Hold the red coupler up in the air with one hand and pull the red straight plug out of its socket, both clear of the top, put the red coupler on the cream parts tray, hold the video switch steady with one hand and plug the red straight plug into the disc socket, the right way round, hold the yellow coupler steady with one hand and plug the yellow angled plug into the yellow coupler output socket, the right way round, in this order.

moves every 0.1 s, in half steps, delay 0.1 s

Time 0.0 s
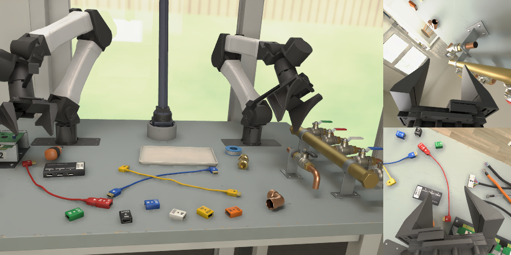C518 R414573439532577444427482434075 L568574470508568427578541548075

hold
R505496497499492504500
R513490495499478513500
R520488490497462523500
R528492486495448532500
R533498481491438535500
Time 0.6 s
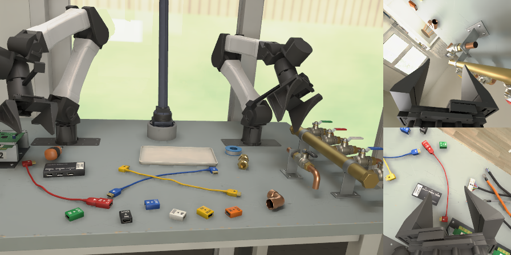C518 R417572437533579449443474422075 L568574470508568427578541548075

R537504480492434537500
R539506479492430537500
R539506479491430535497
R537506480489430533500
R537510480489428533495
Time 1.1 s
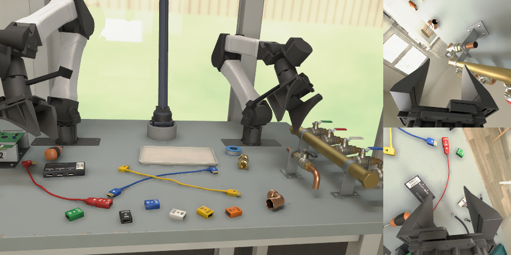C518 R424573433535584459489460409072 L568574470508568427578541548075

R539510481489426533500
R539510481490426531495
R539510481490426529500
R537512480489426527495
R537512482489426527500
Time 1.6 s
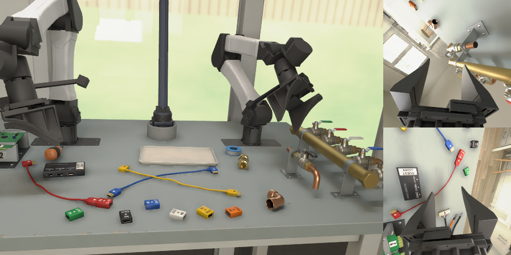C518 R433575429534590472551457425057 L568574470508568427578541548075

R537512482489426527496
R537512482489424525500
R539512479489424525495
R539512479491424523500
R539512479491424523496
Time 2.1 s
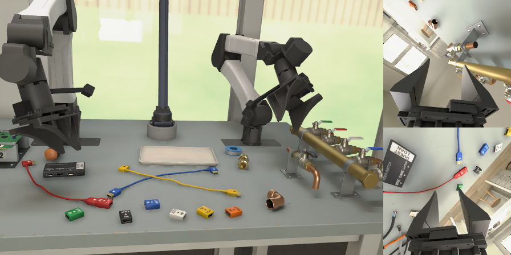C518 R440577425530593481586465463048 L568574470508568427578541548075

R537514480490422521500
R537514480490422521495
R535514480492422520500
R535514480492422520497
R535516480494420518500
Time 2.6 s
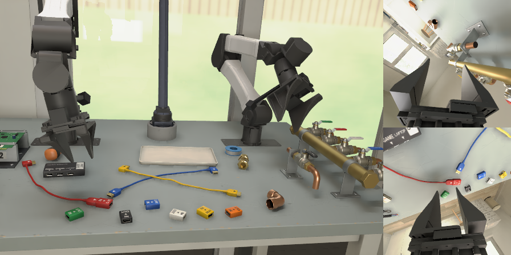C518 R448580421524597490596478519036 L568574470508568427578541548075

R537518480494420518500
R537518480494420518500
R537518480495420515500
R535518482495420515500
R535520482497420515500
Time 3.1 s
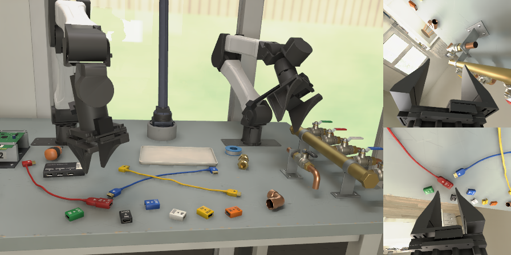C518 R455583417516599497571491570036 L568574470508568427578541548075

R533522483497426515500
R531524483497432513500
R527524484498444511500
R523526483497456507500
R517522486497472503500
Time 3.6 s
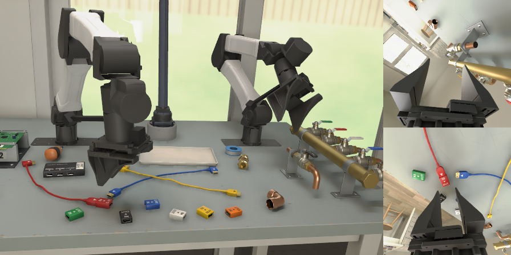C518 R462588413507600500527498596036 L568574470508568427578541548075

R509514492498484502500
hold
hold
hold
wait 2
R500520502500498498500
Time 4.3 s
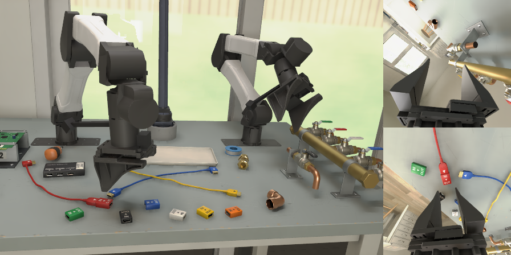C518 R463589412506600500521499598036 L568574470508568427578541548075

R499536504499496496500
R500548508501496494500
R499546506
R500536502
R498526498
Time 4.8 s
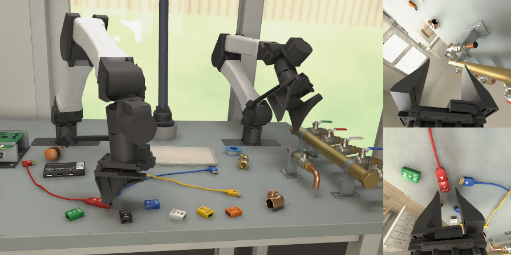C518 R463598413509600501519498598036 L568574470508568427578541548075

R498514498
hold
hold
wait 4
R500502500500498498464
hold
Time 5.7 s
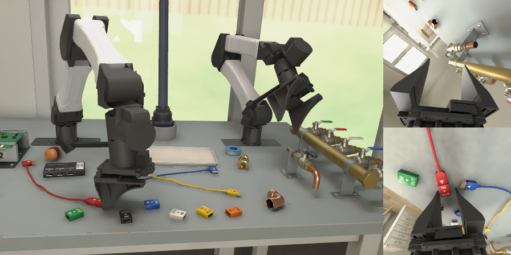C518 R463600413509600500519499598036 L568574470508568427578541548075

R498502500
hold
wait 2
R498486500498504500500
R495460497490508500500
R491426496481514498500
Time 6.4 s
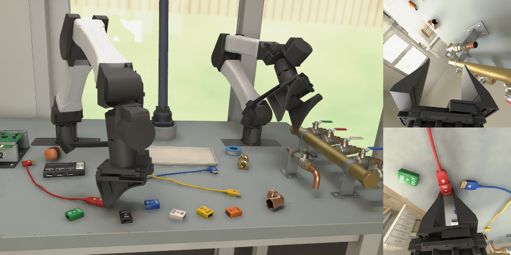C518 R463599413509600498520501598021 L568574470508568427578541548075

R489394498473518498500
R490372500468522495500
R492362502465524491500
R493362506466526487500 L494498501498502498500
R494364510470530484500 L483496506497504495500
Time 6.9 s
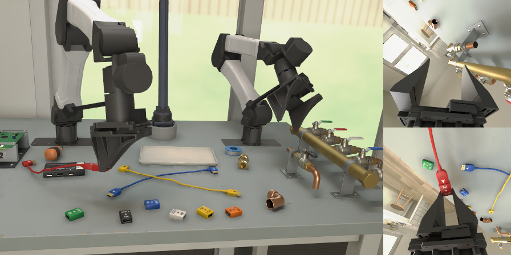C518 R461577412511597477533518592021 L568574469508568427578541548075

R496364519473536479500 L465492510494508489500
R498364529476542473500 L448488513488514484500
R507374550485548466500 L435486514485518479500
R515392570495552460500 L432484515482518475500
R525424589509556457500 L428482516480520474493
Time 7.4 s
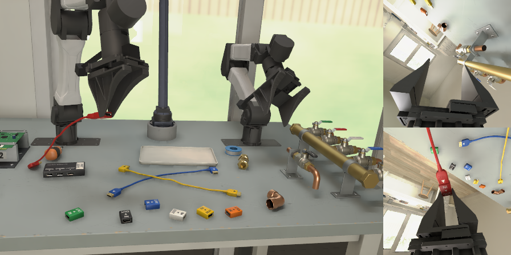C518 R462550418518589458562523575021 L559571471508561421586536536075

R532460600522558458500 L426480516478520474500
R542492601530558461500 L424486516482520473494
R552518597535556464500 L422494517483520471500
R559538594540554469500 L422496519483520469493
R566552588544550474500 L423492521483522469500
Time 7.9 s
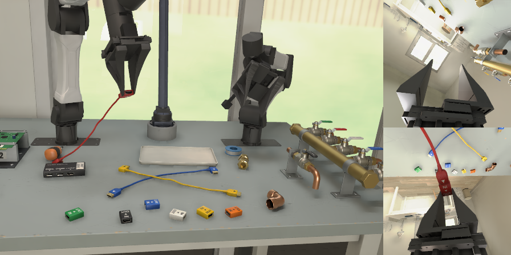C518 R470546438527589464590490543021 L542566473503544410596522515055

R573562582545548480500 L422488519481522467494
R576566576548544484500 L423482514478524466500
R580570567548542486500 L422482511477522468494
R584574558548540488500 L422478509477522470500
R582574550547536490500 L418476507478522472493
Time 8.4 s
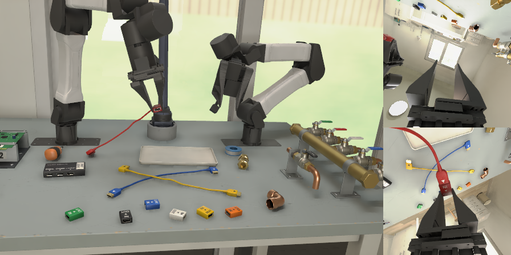C518 R486559454531594486595469504021 L525565476496531405600498495043

R576568539545532490500 L418478507476524473500
R566558529539526492500 L422486507478522472500
R554546521531520493500 L429494505478520474500
R538532514522514497500 L436504499483518477500
L444510496486516481500
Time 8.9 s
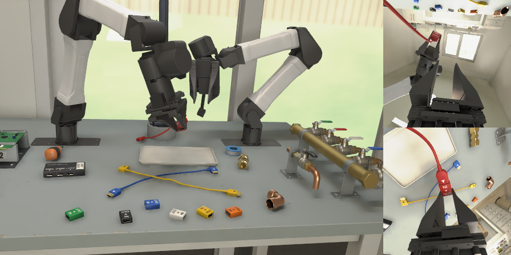C518 R500572461536593506591467474021 L507561477482518403594474478036

R509510504 L457512489489512486500
L470514486492508490500
R505502503502500498500 L483508489492504493500
L492500493
hold
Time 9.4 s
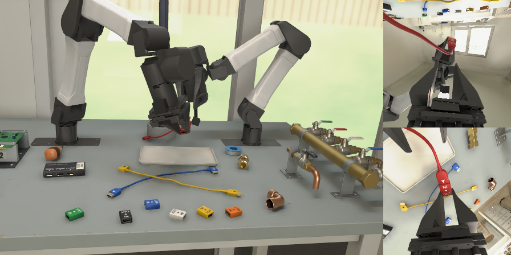C518 R501573461536593508590467472021 L501564474478514404591466474036

hold
hold
hold
hold
hold
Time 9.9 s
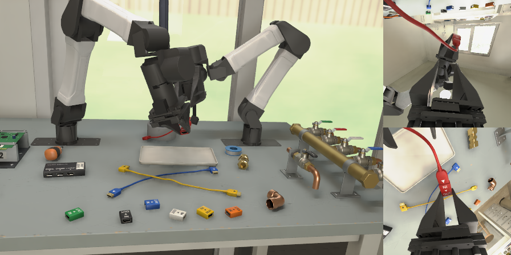C518 R501573461536593508590467472021 L501564474477514404590465474036

hold
hold
hold
L510510490500498502500
L522526477502496500500
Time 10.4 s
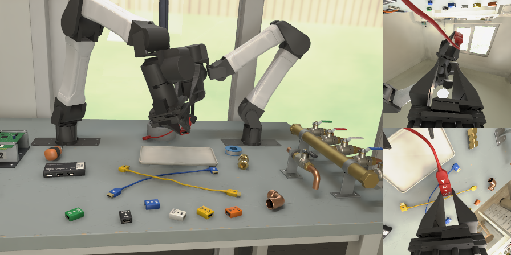C518 R501573461536593508590467472021 L501564474478514404590465474036

L530542469503494497500
L531546465
L524540470500496500500
L518534478
L512520487
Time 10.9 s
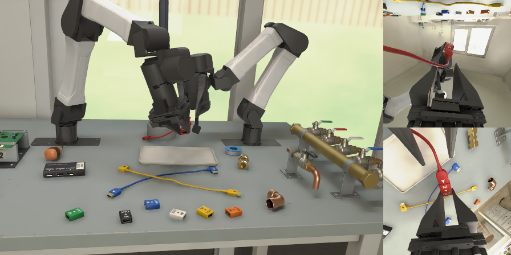C518 R501573461536593508590467472021 L506572468481516403591465476036

hold
hold
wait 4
L502512498500498500500
L503520495500496502500
hold
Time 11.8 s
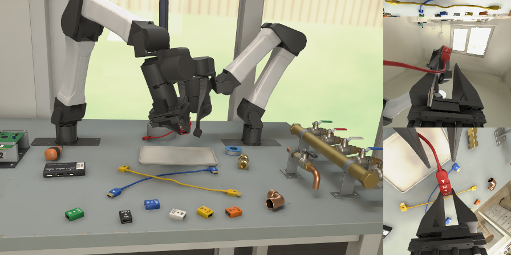C518 R501573461536593508590467472021 L506574467481515403591466477036

L503510497
hold
hold
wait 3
L497506488500500502500
L491508477501500504500
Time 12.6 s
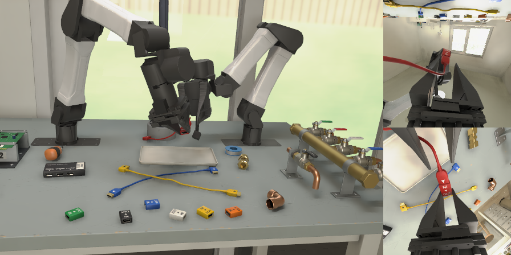C518 R501573461536593508590467472021 L506576466482515403592466478036

L491506479501500504500
hold
hold
hold
hold
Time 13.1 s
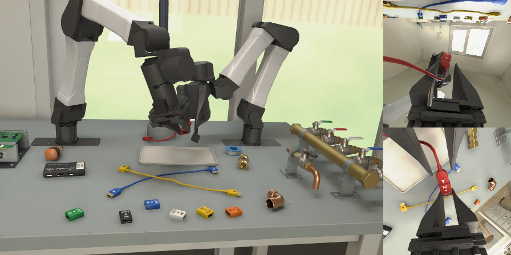C518 R501573461536593508590467472021 L506577464482516403592468478036

hold
hold
L491494488
L488494482496500501500
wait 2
L497496497498502500500
hold
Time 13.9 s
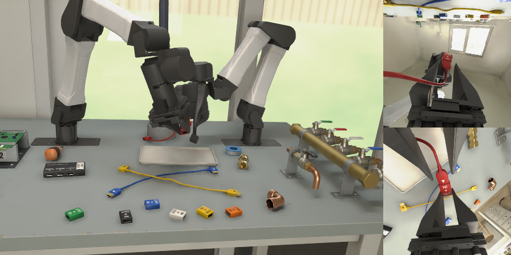C518 R501573461536593508590467472021 L505577462482515403592467478036

hold
hold
L500500498
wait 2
L500498498501504485500
L499498496502506473500
L498498492503506469500
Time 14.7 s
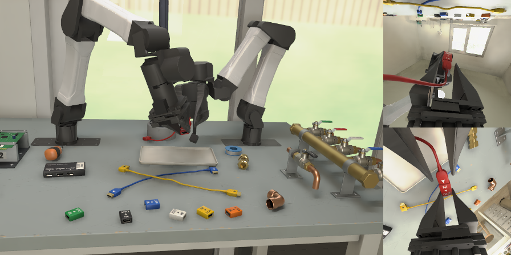C518 R501573461536593508590467472021 L504577462481515403591466477036

L497496488502504473500
hold
hold
hold
L498502498502500498500
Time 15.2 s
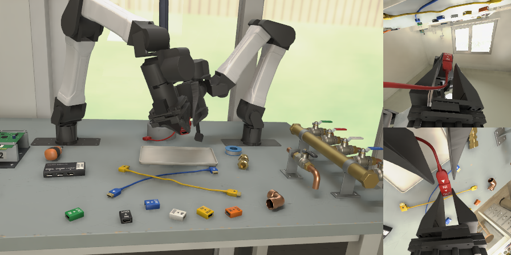C518 R501573461536593508590467472021 L504576460482519404584452475036

hold
hold
hold
L500500498500500500464
hold
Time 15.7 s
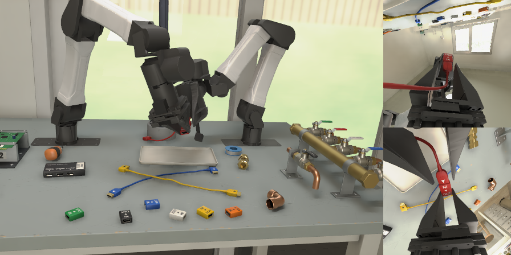C518 R501573461536593508590467472021 L504576460482519404584451475021

hold
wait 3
R503500497 L498498498
R500494473492506500500 L495490503500502500500
R499488447482510502500 L491480506500504500500
R496484425474514504500 L490470508498504502500
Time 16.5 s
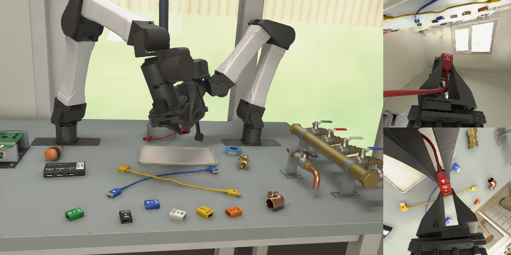C518 R501573460536593507590468472021 L504575460482520404583451475019

R493484403466520503500 L488466509498506502500
R490488379460524505500 L484468512
R484492358452528506500 L483466514498508502500
R479494335444534508500 L479462517
R473496316439538511500 L478462519497510505500
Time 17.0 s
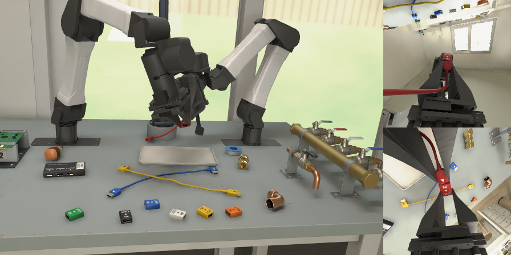C518 R501568458535593504590467472021 L505570460483519403583450475019

R470490333445536510500 L477458515497508507500
R479484394461524508500 L489464506497504507500
R492486444 L495474505
R498492470488506503500
hold
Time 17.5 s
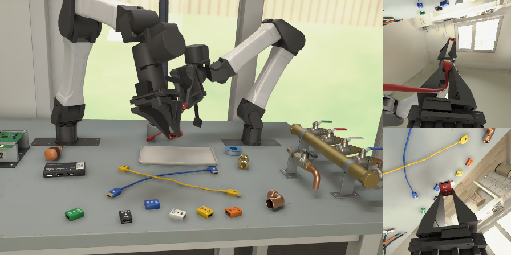C518 R495567431526591468586463465021 L501564463477518404583453471019

hold
hold
R500508520499484504500 L505498515500502502500
R498518549500464508500 L513500532503506503500
R492532577499446516500 L520500553503510503500
R488542597500434520500 L526502564505512503500
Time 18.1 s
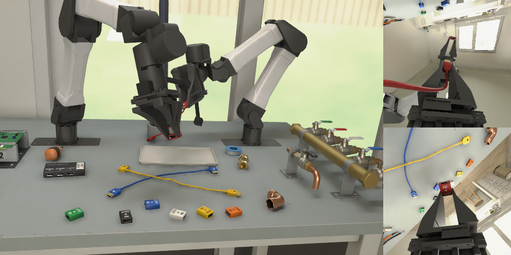C518 R495569435526592471591466475021 L502564466474518405583454469019

R484546606499426523500 L528502572504514501500
R478550609499424523500 L528500572502514502500
R476554605497424523500 L525498566502512500500
R473558602497424525500 L520496557502510500500
R471564602498424527500 L518496545502508500500
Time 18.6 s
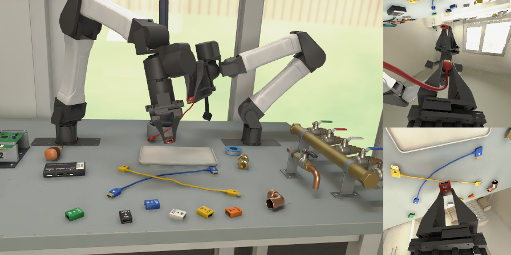C518 R491578455523596482596481521021 L507563479464519409580456460019

R470568600500424527500 L511492534500506502500
R473566594499432525500 L507490521
R476562581500442520500
R482556559499458516500
R486548540501472512500 L500498502
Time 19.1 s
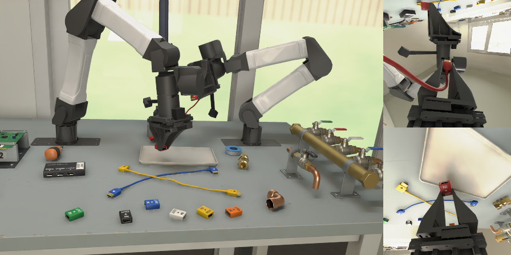C518 R486593477511599491572498569021 L509562486460519411578456455019

R492532520499484506500
R496516509
hold
hold
hold
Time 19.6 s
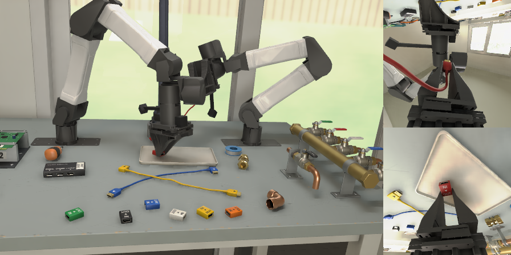C518 R485597480509599492566500575021 L509563486460519410578456455019

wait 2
R498514500
R498520500
R498518500
R500512500500498500518
hold
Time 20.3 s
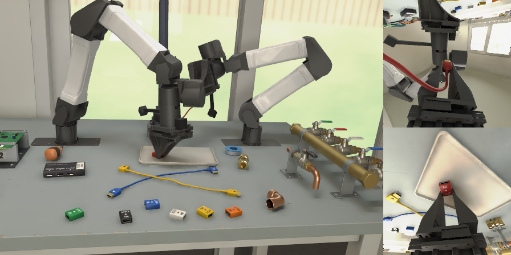C518 R484599480508599492566500575021 L509563486460519410578456455019

R500508500
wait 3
R495506497
R496494499
R496480501
R494462499498500500500
R496450499
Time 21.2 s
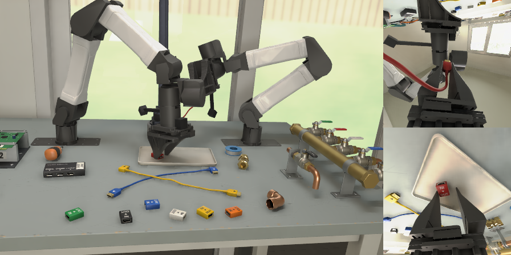C518 R484598481508599493565500576039 L509563486460519410578456455019

R488448490498492502500
R471454480500484510500
R446464467502470520500
R424472453504462528507
R411480446507454531500
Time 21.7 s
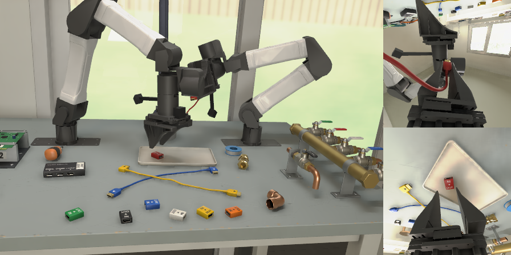C518 R479590479503600495559503581039 L509563486460519410578456455019

R404486443508450535508
R404492443510450535500
R404496443510450535507
R401498441510450535500
R400500442508448535508
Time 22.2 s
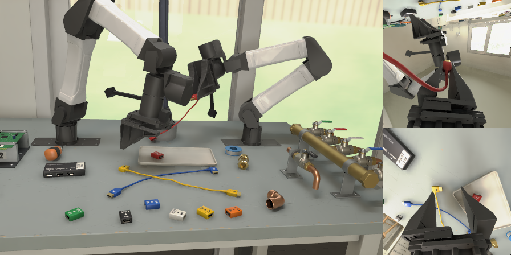C518 R458587466478597497522508597060 L509563486460519410578456455019

R403502441507448533500
R408504444507450531500
R417506446506456527500
R426510452505462523500
R441516464504472520500
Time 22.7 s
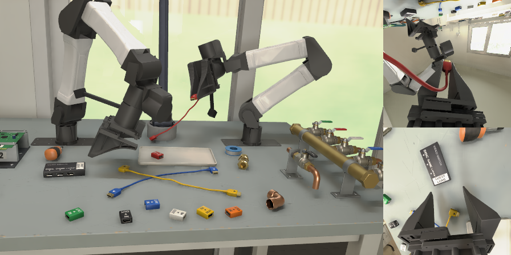C518 R440588455459591490488505599068 L509563486460519410578456455019

R456522477503480514500
R473518487
R486510493501494504500
R495502497
hold
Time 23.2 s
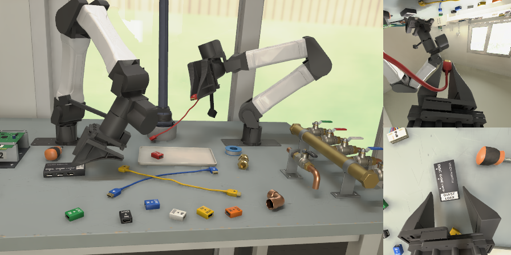C518 R431591450453587486473500596068 L509562486460519410578456455019

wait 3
R492518500498500502500
R486534501501502504500
R484540499
R485534497
R491522496
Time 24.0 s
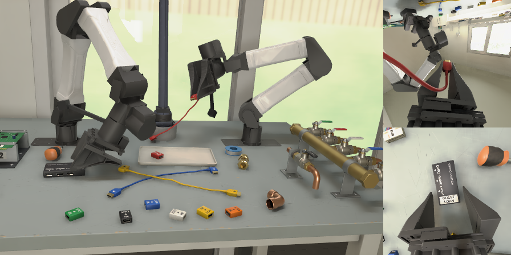C518 R430595450451586487474500597068 L509562486460519410578456455019

hold
hold
hold
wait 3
R496504501500500502460
R496504501500500502460
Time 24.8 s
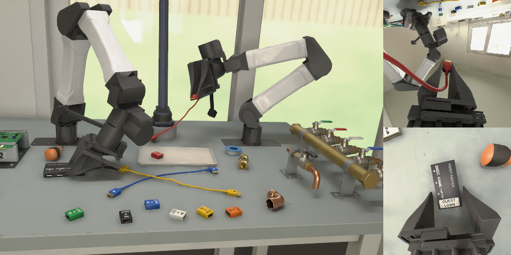C518 R429598449451586487474500597066 L509562486460519410578456455019

R496502499500500502460
R498502498500500500460
R498502498500498500490
R498502500500498502490
R498502500500500500490
hold
R503490503500494500500 L497502497502504502500
R510470510500486500500 L492508490505512503500
R518450519498472498500 L486512481509522504500
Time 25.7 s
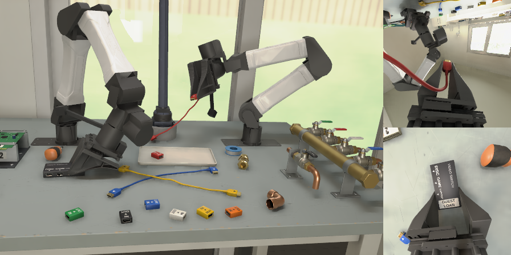C518 R429597449452586486472500596049 L509563486459520411577456454019

R529438529495458497500 L482514471514530507500
R536438533495448495500 L474514465516536509500
R538442535495444495500 L465512462517540513500
R539448537493442495500 L461506461516542515500
R541450538493442495500 L458494458514542519500
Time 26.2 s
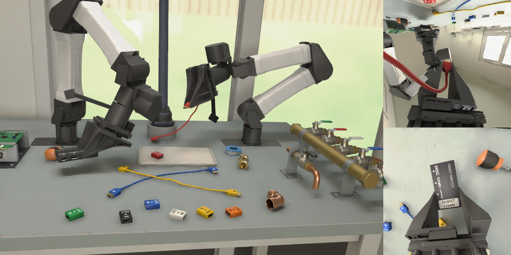C518 R437586456463588470443504582049 L503566480438528426566468432019

R543452540493442495500 L460500457514544517500
R545452539493442495500 L463504459514544515500
R545452539490440494500 L461502459512544516500
R545454537490440494500 L460494457510544516500
R547456537490440492500 L458486456508544519500
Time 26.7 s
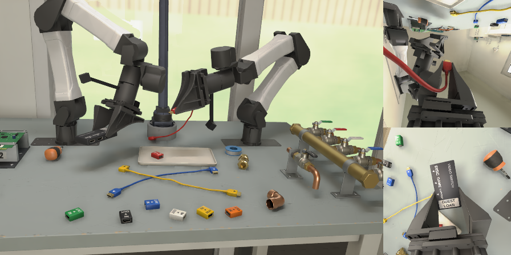C518 R447577464484588454415511551049 L494567471416526452546486412019

R551460536492442491500 L457484454509542521500
R549464537492444491500 L455488454506542519500
R544468533492450493500 L453490455506542517500
R535472529492458493500 L450492460503542516500
R527478523493468495500 L447490464503538514500
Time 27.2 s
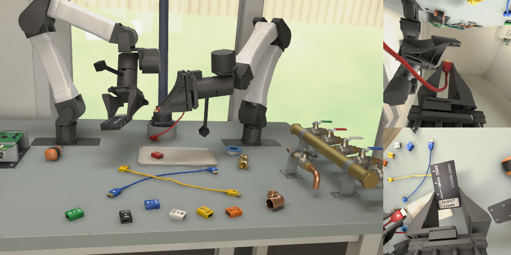C518 R457570472508586450403518516049 L486566463404520478522500402019

R517482515495478497500 L447498473503532512500
R510488506495488497500 L454508477504522507500
L470508482501514506500
L484500485
hold
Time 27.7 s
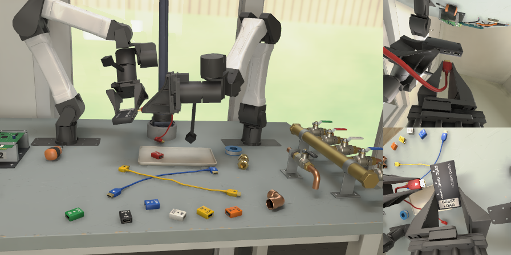C518 R460568475517585450402520501049 L474567459401514501500505400019

hold
hold
hold
L502492491497500503500
hold
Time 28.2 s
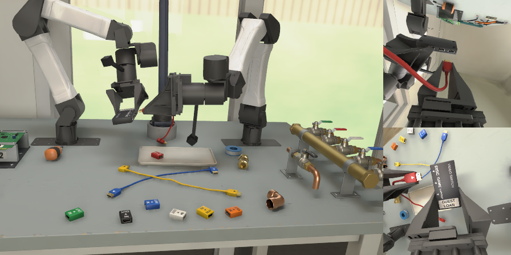C518 R460568475517585450402520501049 L474567458401513501500505400019

hold
L497512488497498503500
L494528483
L490534480498496502500
L484526485498498500500
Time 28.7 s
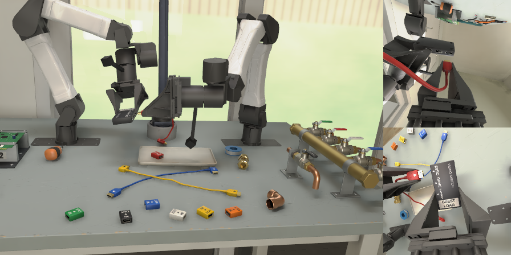C518 R460568475517585450402520501049 L473569457401512500500503400019

L485516489
L484508493
hold
L491496496
hold
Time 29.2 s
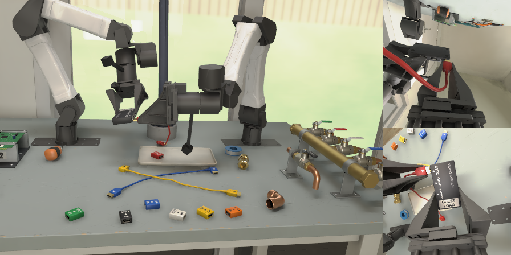C518 R460568475517585450402520501049 L471573455401513499501504400019

hold
hold
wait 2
L505496505498500502500
L513494512500502502500
L516492517503504503500
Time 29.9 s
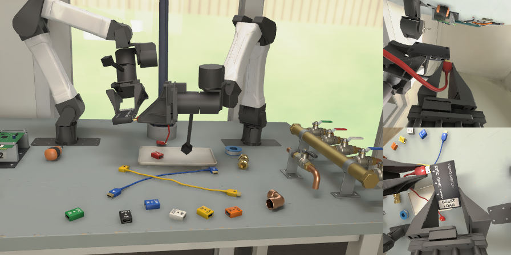C518 R460568475517585450402520501049 L471572456401512499501503400019

L517490515
L514492507500502502500
hold
hold
hold
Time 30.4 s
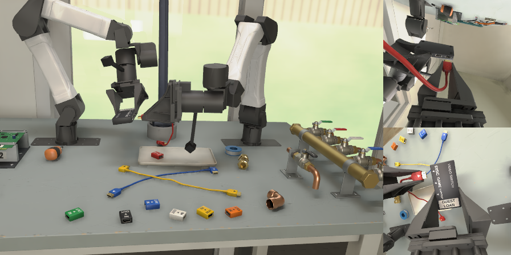C518 R460568475517585450402520501049 L473571457401511501500504400019

hold
hold
hold
L494500499498502498500
L485502497495502497500
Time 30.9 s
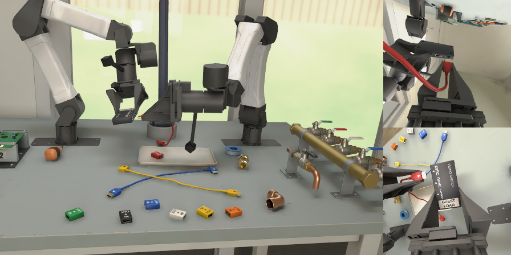C518 R460568475517585450402520501049 L473572457401511501499504400019

L480502492
L474502495
L477504497
L481502498498500500500
hold
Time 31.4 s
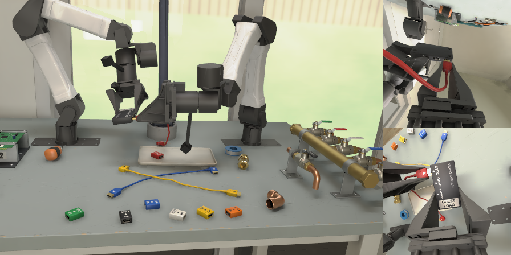C518 R460568475517585450402520501049 L469572457401513501499502400019

L491498498
hold
hold
R508494498
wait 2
L494502501500500500500
L495506505504500501500
L495506507
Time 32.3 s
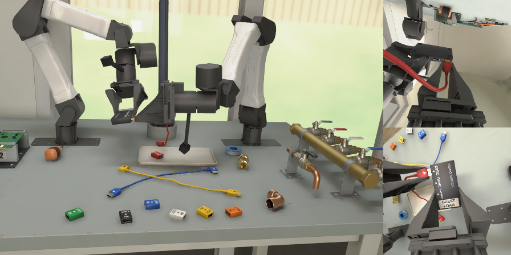C518 R460568475516585450402519501049 L469572457401513501499503400019

L496506509504500501500
hold
L496508509
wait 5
L496506511502504500500
L495506513502506500500
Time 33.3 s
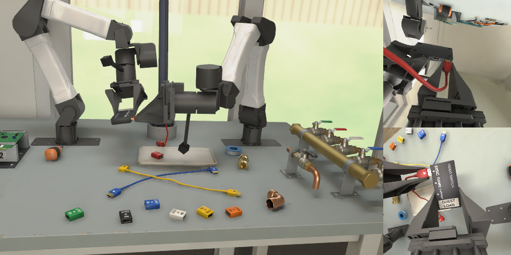C518 R459568475516585450402519501049 L469572457401512500500504400019

L493508516502508500500
hold
hold
L494506511
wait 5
R518488498496498491500 L488504511502506502500
R528482498495496487500 L484502512
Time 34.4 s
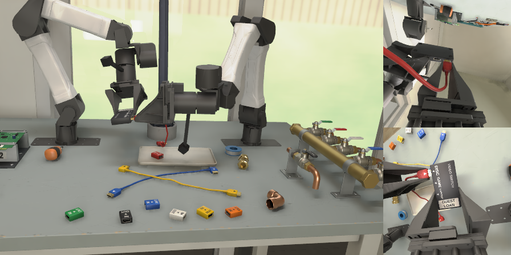C518 R459568475516585450402519501049 L469573457401512501499503400019

R540476497496494482500 L482502512502508502500
R553470499495492477500 L483502516
R555468500 L483502516
hold
hold
R555470500495492475500
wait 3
R583454505494486462500 L476504522500510502500
R610438509491482451500 L469506527500512502500
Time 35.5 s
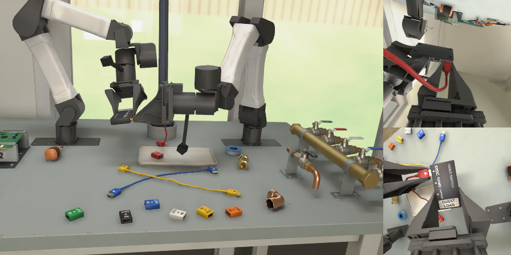C518 R459568475515585450402518501049 L468573457401511502499504400019

R634422512489478439500 L462508531500512500500
R657402517488474427500 L457510536502514498500
R678382521486470415500 L452512543502516498500
R698362527484466405500 L447514548
R720338532481462394500 L440516554503520497500
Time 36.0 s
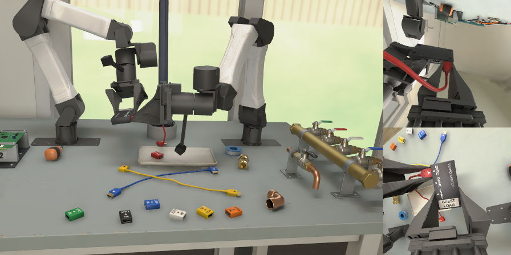C518 R460567475517585450402520500049 L467573457401510502498503400019

R737316537479460384500 L435516559
R741312536479458382500 L435516559
R737316535481460383500
R715342529484464395500 L446518553503518497500
R689374521486470409500 L456518544503514497500
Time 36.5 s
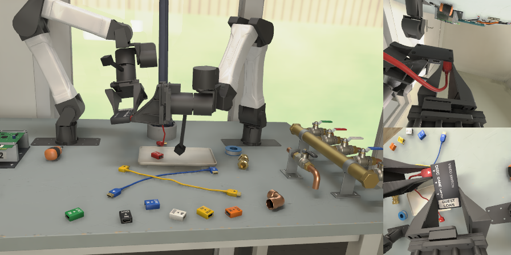C518 R460567475517585450402520500049 L466573457401510503498503400019

R661398516489476422500 L465516536503512497500
R636422514492480436500 L472514531503508497500
R607442512495486448500 L479512525503506497500
R577462508496492462500 L486512519503504497500
R548478506496496474500 L493510514503502497500
R517492502497502488500 L499508506502500500500
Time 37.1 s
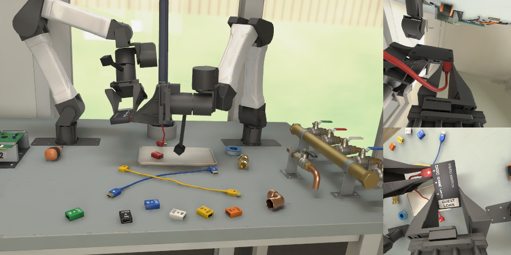C518 R459568475516585451402519501049 L466573457401510502498503400019

R487502497498506502500 L508506500502498500500
R459510492501510514500 L513504493502496500500
R455512491499512516500 L512504491
R462510494499508515500
R487500495499502504500 L502504500502498498500
R511490496497496497500 L495504505502500498500
R516488497497496495500 L493504508502502498500
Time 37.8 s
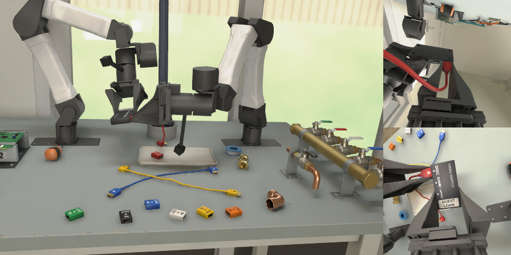C518 R459568475515586450402519503049 L466573457401510502498503400019

hold
L497504503
R513488495
hold
hold
L497504503502500500521
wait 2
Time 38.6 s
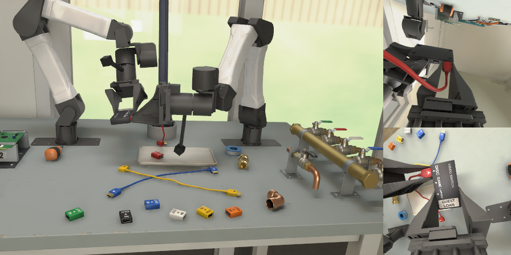C518 R459568475515586451402519502049 L466573457401510502498503400032

L497504505
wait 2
L499504504
L513500503
L529494502500502500500
L549482502
R511484496494498493500 L567470496
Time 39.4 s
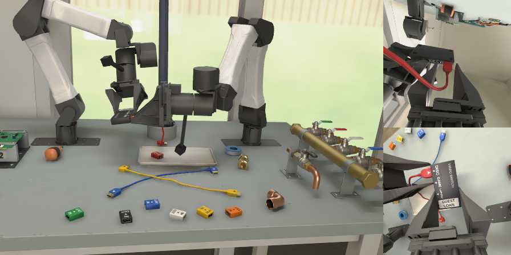C518 R459568475515586451402519502049 L467573457401510503498504400040

R507462492491500488500 L577466496500498502500
R501434485486502483500 L581466497504496501500
R499402478481502478500 L597470493510488498500
R500384471478502472500 L612468488518480496500
R499378465475506469500 L624468477525470493500
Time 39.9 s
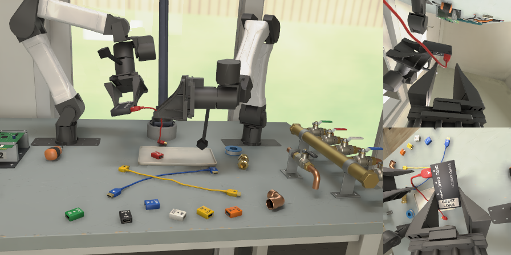C518 R460560474521582446403526501049 L483567456401510500500505400040

R494380462476510466500 L622470470530462489500
R491392457479516468500 L612478468534458487500
R488408453483522471500 L600482468536458486500
R478448456493530479500 L588488473538458486500
R469486460501534487500 L578492475540458487500
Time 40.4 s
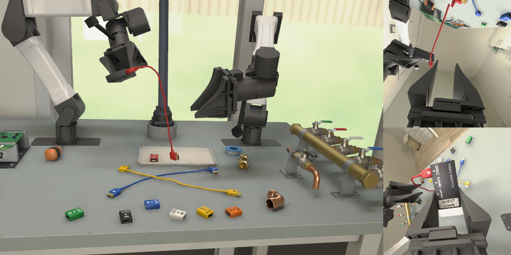C518 R459539466532568434411546503049 L507562449405521476529524407040

R458518466507536494500 L573496476540458487500
R451536470510538500500 L568502475540458485500
R441554474513542501500 L566504474539458483500
R434566477515546505500 L562506472537458484500
R426572481519548504500 L558506473537460484500
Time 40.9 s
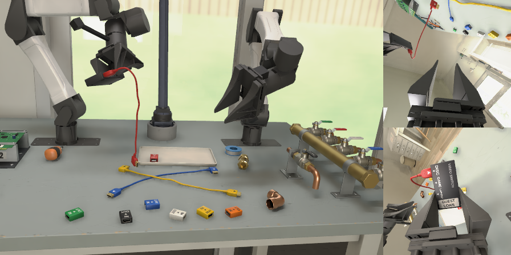C518 R449544459515572432418547532049 L524562443421543456561545434040

R423576484519550504500 L554508474537460484500
R423576486521552502500 L549508473537458482500
R426578487520552500500 L547508473537458482500
R432576486520552500500 L544508474535460482500
R436574487521550502500 L536508476533464483500
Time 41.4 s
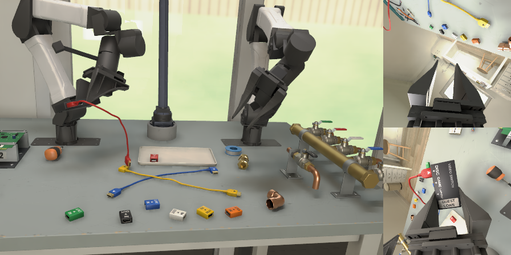C518 R433561456490582444436537567049 L534564438442564450581549469040

R442574488522550506500 L530506479528470486500
R448574487522548506500 L521506485522476487500
R459574482520548508500 L512502491513486493500
R469574478520548508500 L503502495
R480576476521546512500
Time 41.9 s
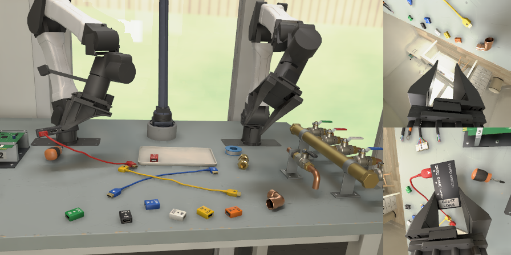C518 R423575454472589464461524589049 L539565435457577453589545492040

R488574474521544514500
R500570471517540515500
R507566474516536515500
R508558482513530514500
R505544487513522514500
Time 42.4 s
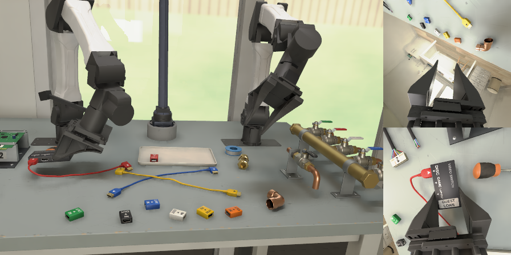C518 R421592449455589491491505599049 L539565435457577453589545493040

R502526491508514509500
R501512494
hold
hold
hold
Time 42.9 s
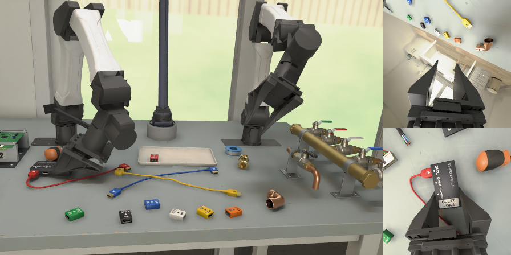C518 R422597448451587499499501600049 L539565435457577453589545493040

hold
hold
R500502498499500506500
R500504498500500508522
hold
R500500498
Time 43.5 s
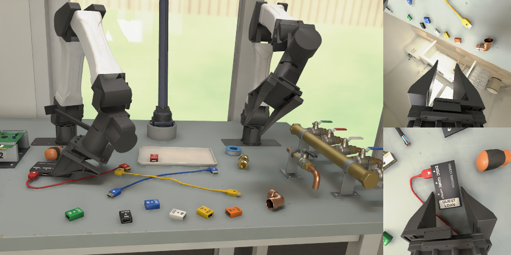C518 R422598448449586499499500600071 L539565435457577453589545493040

hold
L499498496502498498500
R500498500 L496494491499494496500
R500496500 L493490485496490493500
R504488501 L486500485497484488500
R511478502500500500500 L480510484496480482500
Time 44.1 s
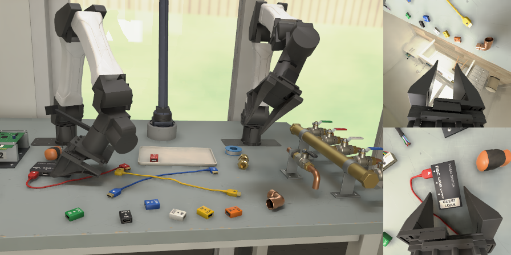C518 R422598448449586499499500600071 L539565433461578451590543496040

R517462502 L473520481498476480500
R519454504500502498500 L471528482497474478500
R519458504499512496500 L471530478497474476500
R515472503496526493500 L472530475497472476500
R520484506496542491500 L470532474497472476500
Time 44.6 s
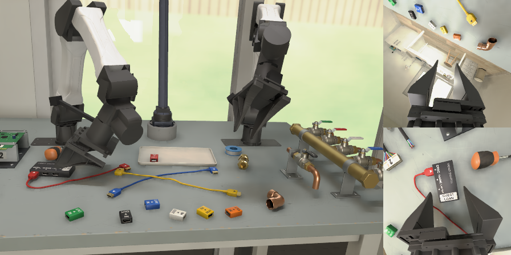C518 R425591448449586501501500600071 L534568430480581445595530509040

R524492507494554489496 L470534476497472476500
R528496506496562489500 L471532478497472476500
R530498508496566489489 L471530480497472476497
R534498507496568491500 L471528478497472476500
R536500505496568493493 L471530478497474476500
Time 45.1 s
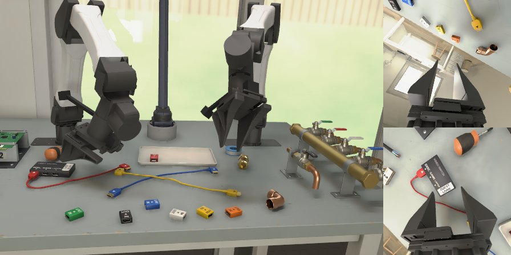C518 R430589450459590514538502593060 L529575425506582443595513529037

R538500504497568495500 L469532478497474476500
R539502502499570494493 L469534478497474476500
R539502500501570496500 L467534479497472478500
R540502497502570498493 L469536478495472478500
R540502497504568499500 L469538480495472478500
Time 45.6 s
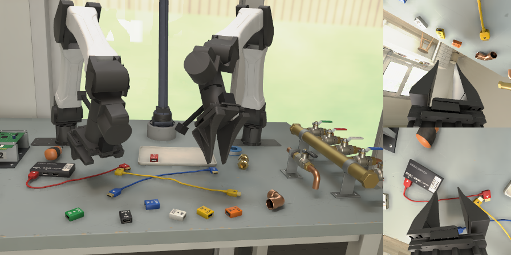C518 R439589451477592531581501559039 L522582420533576445588497548037

R540502495506568499497 L471538480495474478500
R541502493506568501500 L471538482495476478500
R541502489508566500500 L476538483496478480500
R538502488509560502500 L478538482496480482500
R532504487508554500500 L482536483497482486500
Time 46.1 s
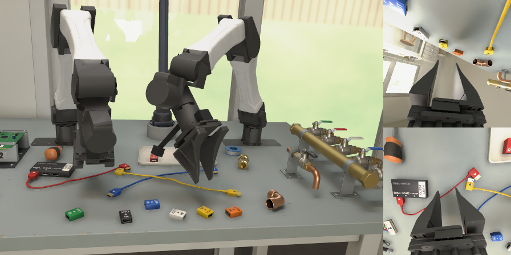C518 R447589449495591542599499514036 L516589416554568450576486563037

R526508488506542501500 L486534485498486490500
R518510490504532501500 L493528487497490495500
R512510491502520500500 L496520491
L495514497500498498500
hold
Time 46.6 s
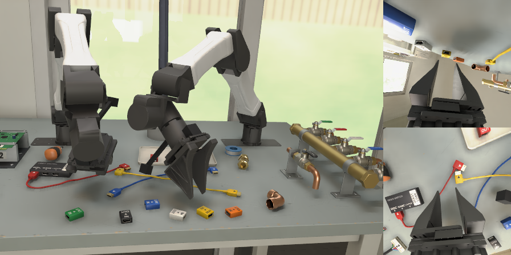C518 R452591448505589545599500489036 L514594413561564454570483569037

L500506500
hold
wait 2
L505514485499500496500
L513524473501500494500
L516534472
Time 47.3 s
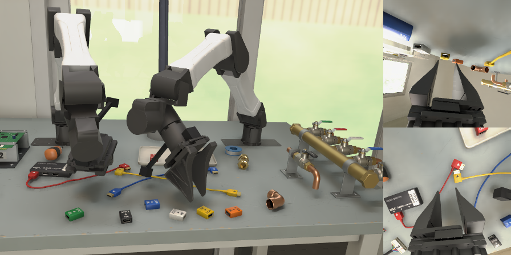C518 R452591447506589545599499488036 L515595413562564455569482570037

L522532479501500496500
L520524488502500498500
hold
L505510497
hold
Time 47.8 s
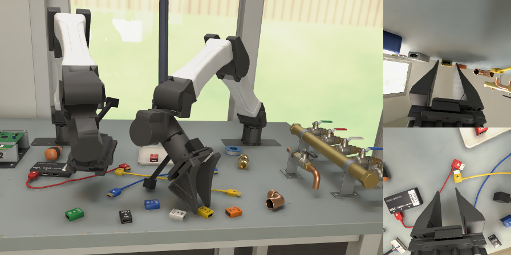C518 R452591447506589545599499488036 L517600409563563454569480569037

hold
hold
hold
L504508501502500498464
hold
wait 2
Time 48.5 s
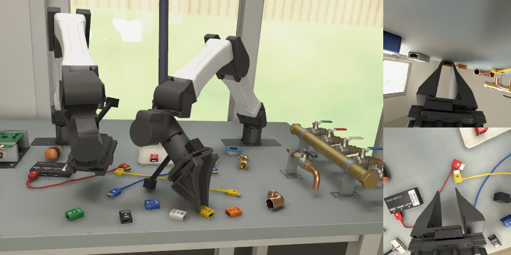C518 R452591447506589545599499488036 L517600409563563454569480569021

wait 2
L505496505502502500500
L506472511504508501500
L504448528507520503500
L502428547508536507500
L504426565508548507500
L502438577511556506500
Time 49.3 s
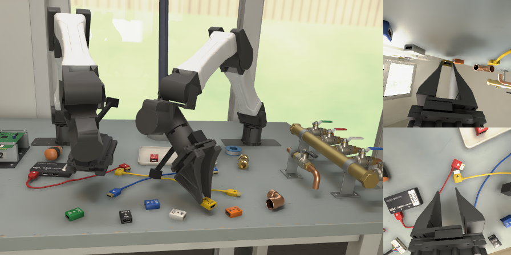C518 R452591447506589545599499488036 L518593412557565450576480562021

L501452580513558503500
L503458579513558503500
R513504501 L505458579513556503500
R535504503502500500500 L504456577511556504500
R546512506 L502460575511556504500
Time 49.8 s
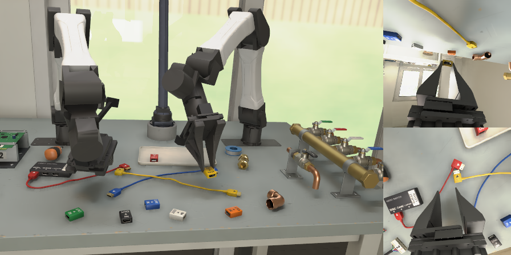C518 R452591448506589545599500488036 L518583428531572437595481524021

R547528517502498498500 L501468571511552502500
R534538523502498498500 L499476564511546502500
R521544522 L502482555511536502500
R512538518 L501486541508526500500
L499490525
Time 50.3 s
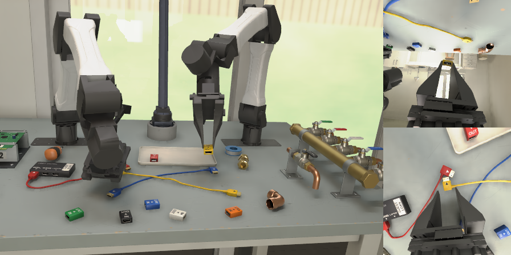C518 R460597451507589545599498489036 L519577442505578438598483486021

R503512505
hold
hold
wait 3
R501504504502500502464 L482492504498512502500
L468496513501522504500
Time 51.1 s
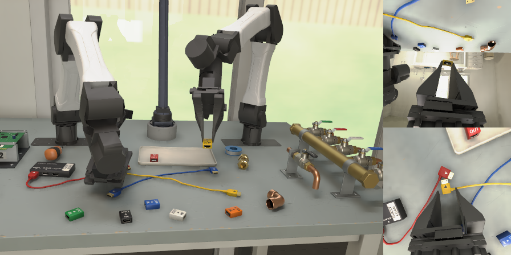C518 R461598451507589545599498489036 L520577445504579439597482483021

L449500521501536506500
R500502500 L439504530503544505500
R498478498500506500500 L432504535505548505500
R496448499502516498500 L430502536506552507500
R489420506503534497500 L425500532506552507500
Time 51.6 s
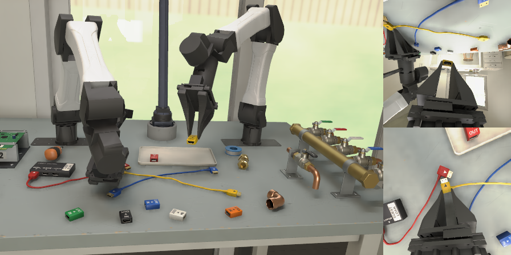C518 R460597452507589546599499487018 L508577450484581443589487456021

R480406512505550497500 L423498531506554507500
R477412517507562494500 L421498533506554507500
R478426519507566494500 L421496533504554509500
R482440520509568494500 L421498533504552509500
R484448522509570494500 L425498532506550507500
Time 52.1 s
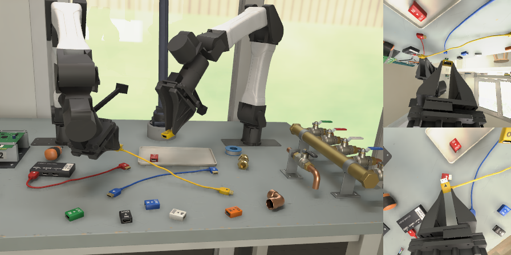C518 R457582453525587543589496455018 L495578458463583457568493427021

R488456521509570492500 L430498527504546507500
R492462522509568492500 L440496523504542507500
R501470524509562494500 L453496520503534505500
R510478527507554494500 L462496514503524503500
R520488528507542494500 L475498509500514502500
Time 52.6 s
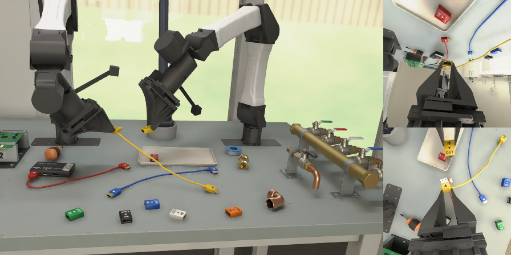C518 R455573458547583530556497418018 L482578464449582476541499409021

R526498527505528497500 L487498505500508502500
R523502520503514497500 L492498502
R515502513
hold
R503498503
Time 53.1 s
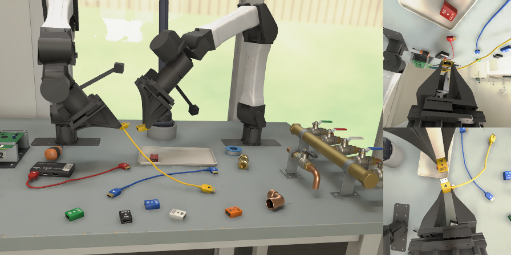C518 R459572462554581522539499408018 L480578465447582479536500407021

hold
hold
hold
hold
hold
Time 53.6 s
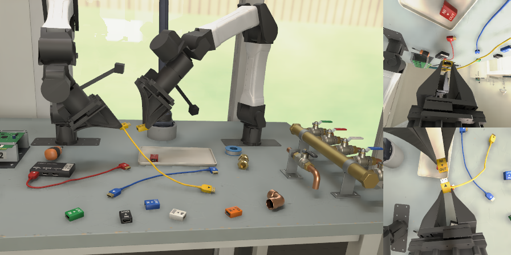C518 R459572462554581522539499408018 L480578465447582479536500407021

hold
hold
hold
hold
R509510504489508498500
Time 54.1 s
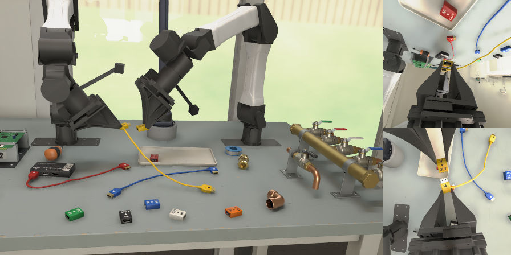C518 R459572462554581522539499408018 L480578465447582479536500407021

R518520506481516496500
R521520510481516496500
R520512508487510497500
R515504505
R511500506496502501500
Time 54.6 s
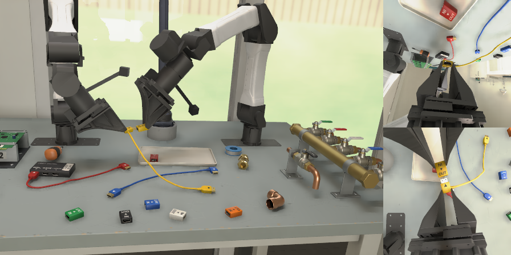C518 R462575464557582510532489406018 L480578465447582479536500407021

R507500505
hold
hold
hold
hold
hold
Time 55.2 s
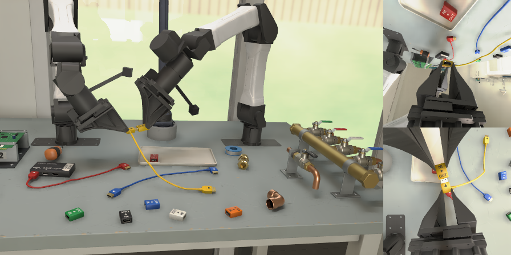C518 R463575464556582509531489406018 L480578465446582479536500407021

hold
R507494505501498494500 L489494494497502505500
R512490510502494491500 L479488488493502508500
R517484513503492487500 L470482482490504512500
R520480516505492485500 L464476475487504515500
R520480516507492484500 L462476474
R520480516 L464476473487502515500
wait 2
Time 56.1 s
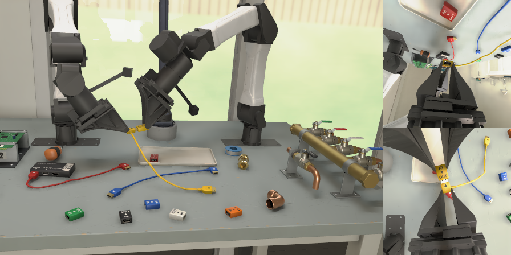C518 R463575464557582510532489406018 L479578466446582480535500406021

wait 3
R530464526507492476500 L442458459479504525500
R541450536512490469500 L421440447471504535500
R549438547514486460500 L402422435465506544500
R559426555517480453500 L386404424456508552500
R567412563519474445500 L369382414448510562500
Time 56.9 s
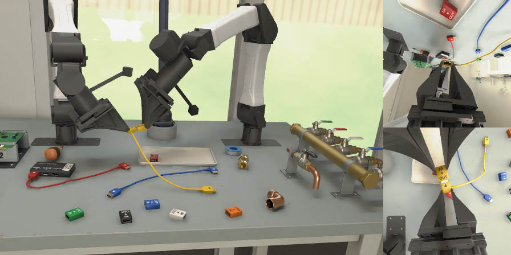C518 R464575465558581509531489405018 L478577466445581480535501406021

R573398572521470436500 L352362403441512570500
R575384580524468431500 L338342396433514580500
R578372587527464425500 L325322388429514587500
R579370589527462425500 L322318387427514589500
R576374588 L328324388428514585500
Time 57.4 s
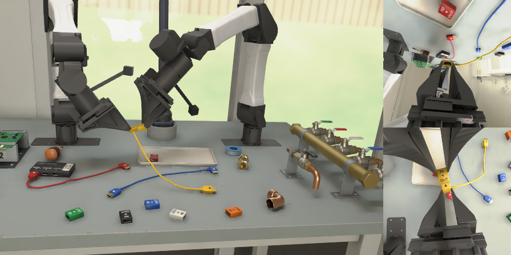C518 R465574465559580509531488406018 L477576465443580479535501406021

R571390575523468434500 L350350393434510576500
R564408562521474444500 L375378402444506563500
R556424551519480453500 L396402414454504553500
R546440543516484462500 L417424428462502543500
R536454535512488471500 L436444442472500533500
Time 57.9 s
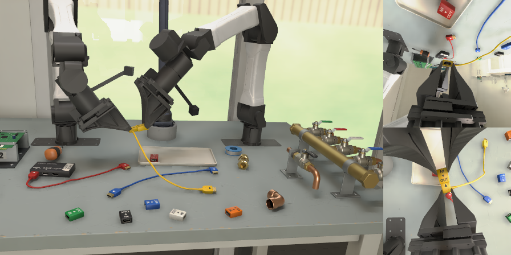C518 R465574465558581509531488406018 L478577465444580479535500406021

R526468525510492479500 L456464458480498523500
R516482517507496486500 L476480474488496513500
R506494507503500495500 L498496492498494502500
R494508499501504504500 L521510510507492492500
R484518491499506513500 L540520524513492485500
R481520488499508513500 L543522528515494483500
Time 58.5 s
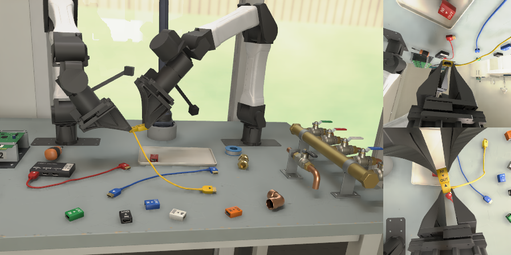C518 R465575464558581508529488405018 L480578464447582478537498407021

R486518491 L538520526513494485500
R496506499499502504500 L516508519509496494500
R505496505502498498500 L497496507502500502500
R505496505502496498500 L494494501501500504500
R505496503
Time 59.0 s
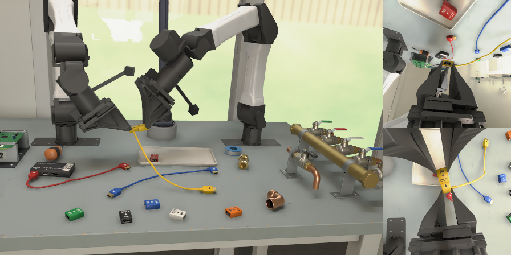C518 R465575465558581508530488405018 L480577465447582479536499407021

hold
hold
R504496501500498498521
L496494499
hold
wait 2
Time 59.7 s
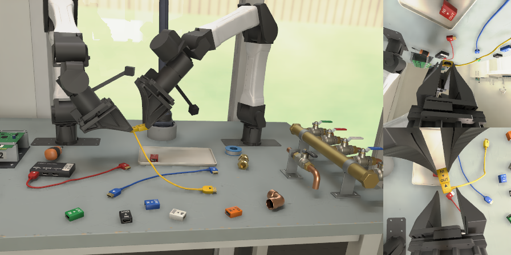C518 R465575465558581508530488405039 L480577465446582479536499407021

hold
R500490500
R494480499
R485470497 L502498489500494500500
R472462494498500498500 L511504473501482494500
R457458489498500498500 L517512455499470488500
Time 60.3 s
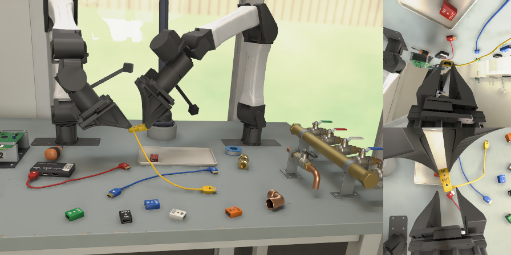C518 R463572465558581509531488406039 L480577464447582478538499408021

R443456484 L522518440497460484500
R432458478500500498500 L522522432496454482500
R431462474 L522522430494452483500
R435474475 L521522428493450485500
R442482478 L521518428491448486500
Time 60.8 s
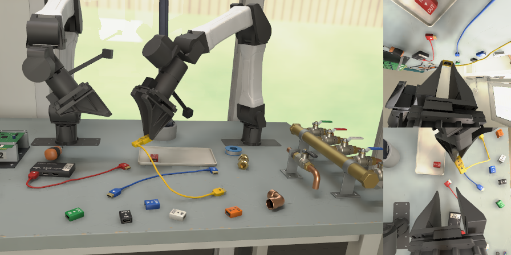C518 R451564461558581508531488406039 L484581452466586462563492423021

R458490485500500500500 L520516430491448488500
R476494491 L518512431490448490500
L518508433488446492500
L516502433486444493500
L517498435487442495500
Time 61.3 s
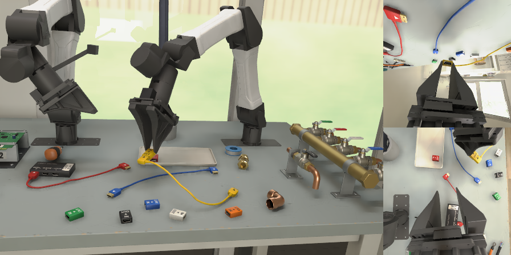C518 R444562458558581508531488406039 L488584438490585448586481453021

L519492437487442499500
L526490441488440501500
L533486444488440503500
L538488449488438503500
L543492452486438503500
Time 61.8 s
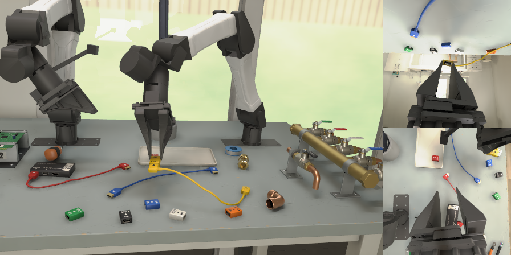C518 R444562458558581508531488406039 L492582425515580441597478495021

L552502456486438501500
L561514460485440499500
L566532465485444497500
L567552471480446494500
L565568478480452492500
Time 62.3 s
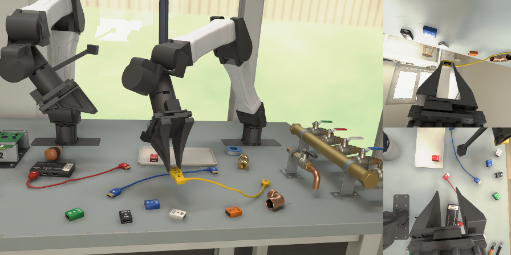C518 R444562458558581508531488406039 L503584417539574445590480539021

L560576485479460490500
L549572489481470490500
L540562494484478491500
L526544496489486494500
hold
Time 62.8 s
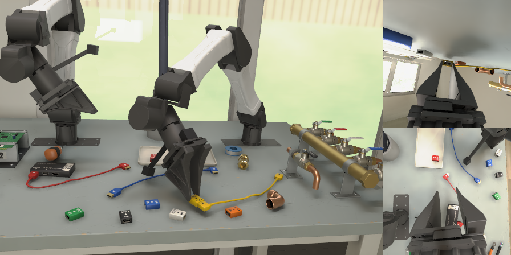C518 R444562458558581508531488406039 L514598414557564447577483562021

hold
hold
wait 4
L507506496503494495500
L507504496507490494500
L505504497507490494500
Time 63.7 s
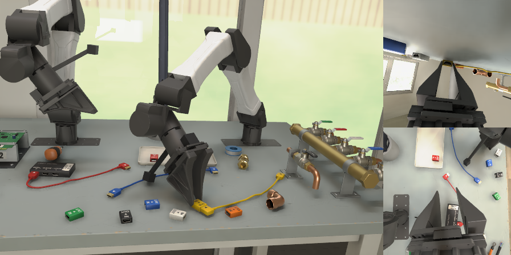C518 R444562458558581508531488406039 L515600414559563449575482564021

L504500499503494497518
hold
hold
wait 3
L502500500
L495490505
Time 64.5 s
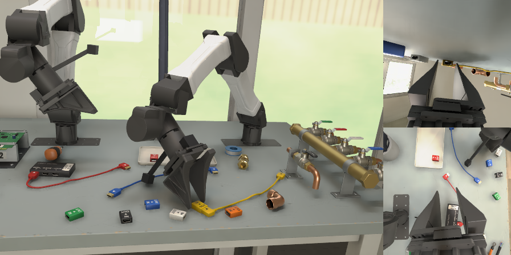C518 R444562458558581508531488406039 L515600414561563452573480566039

L490476508498500498500
L483462516
L476450523498502500500
L472432522
L474422522496502501500
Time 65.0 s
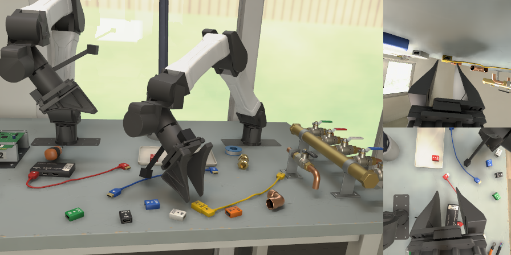C518 R444562458558581508531488406039 L512596416562562452572479566039

L477422517
L483428518496502501500
L488440513
L492454510
hold
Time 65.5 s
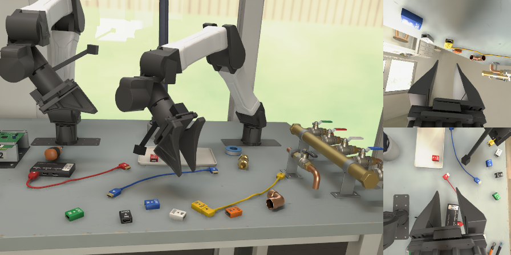C518 R444562458558581508531488406039 L508583420561562451573479565039

hold
L498484498
hold
hold
hold
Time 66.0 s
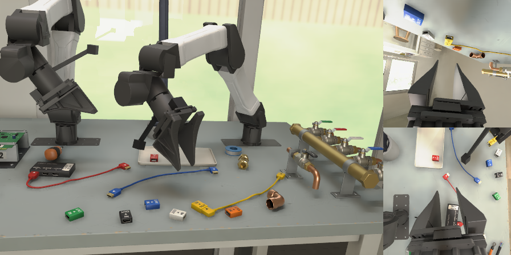C518 R444562458558581508531488406039 L508580421561562451573479565039

hold
hold
hold
hold
hold
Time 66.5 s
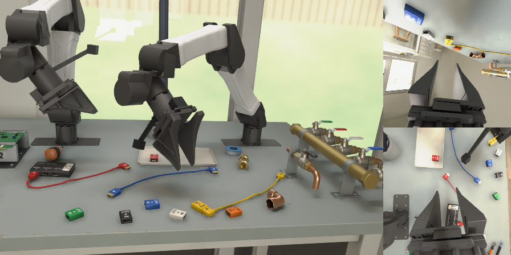C518 R444562458558581508531488406039 L508580421561562451574479565039

hold
hold
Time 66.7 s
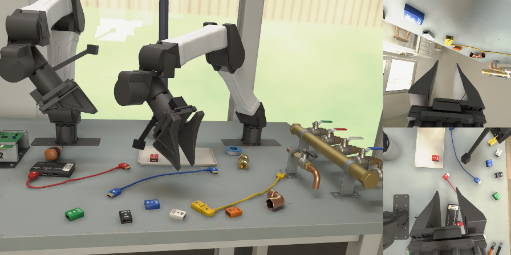C518 R444562458558581508531488406039 L508580421561562451574479565039

hold
hold
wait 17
R498500498
done
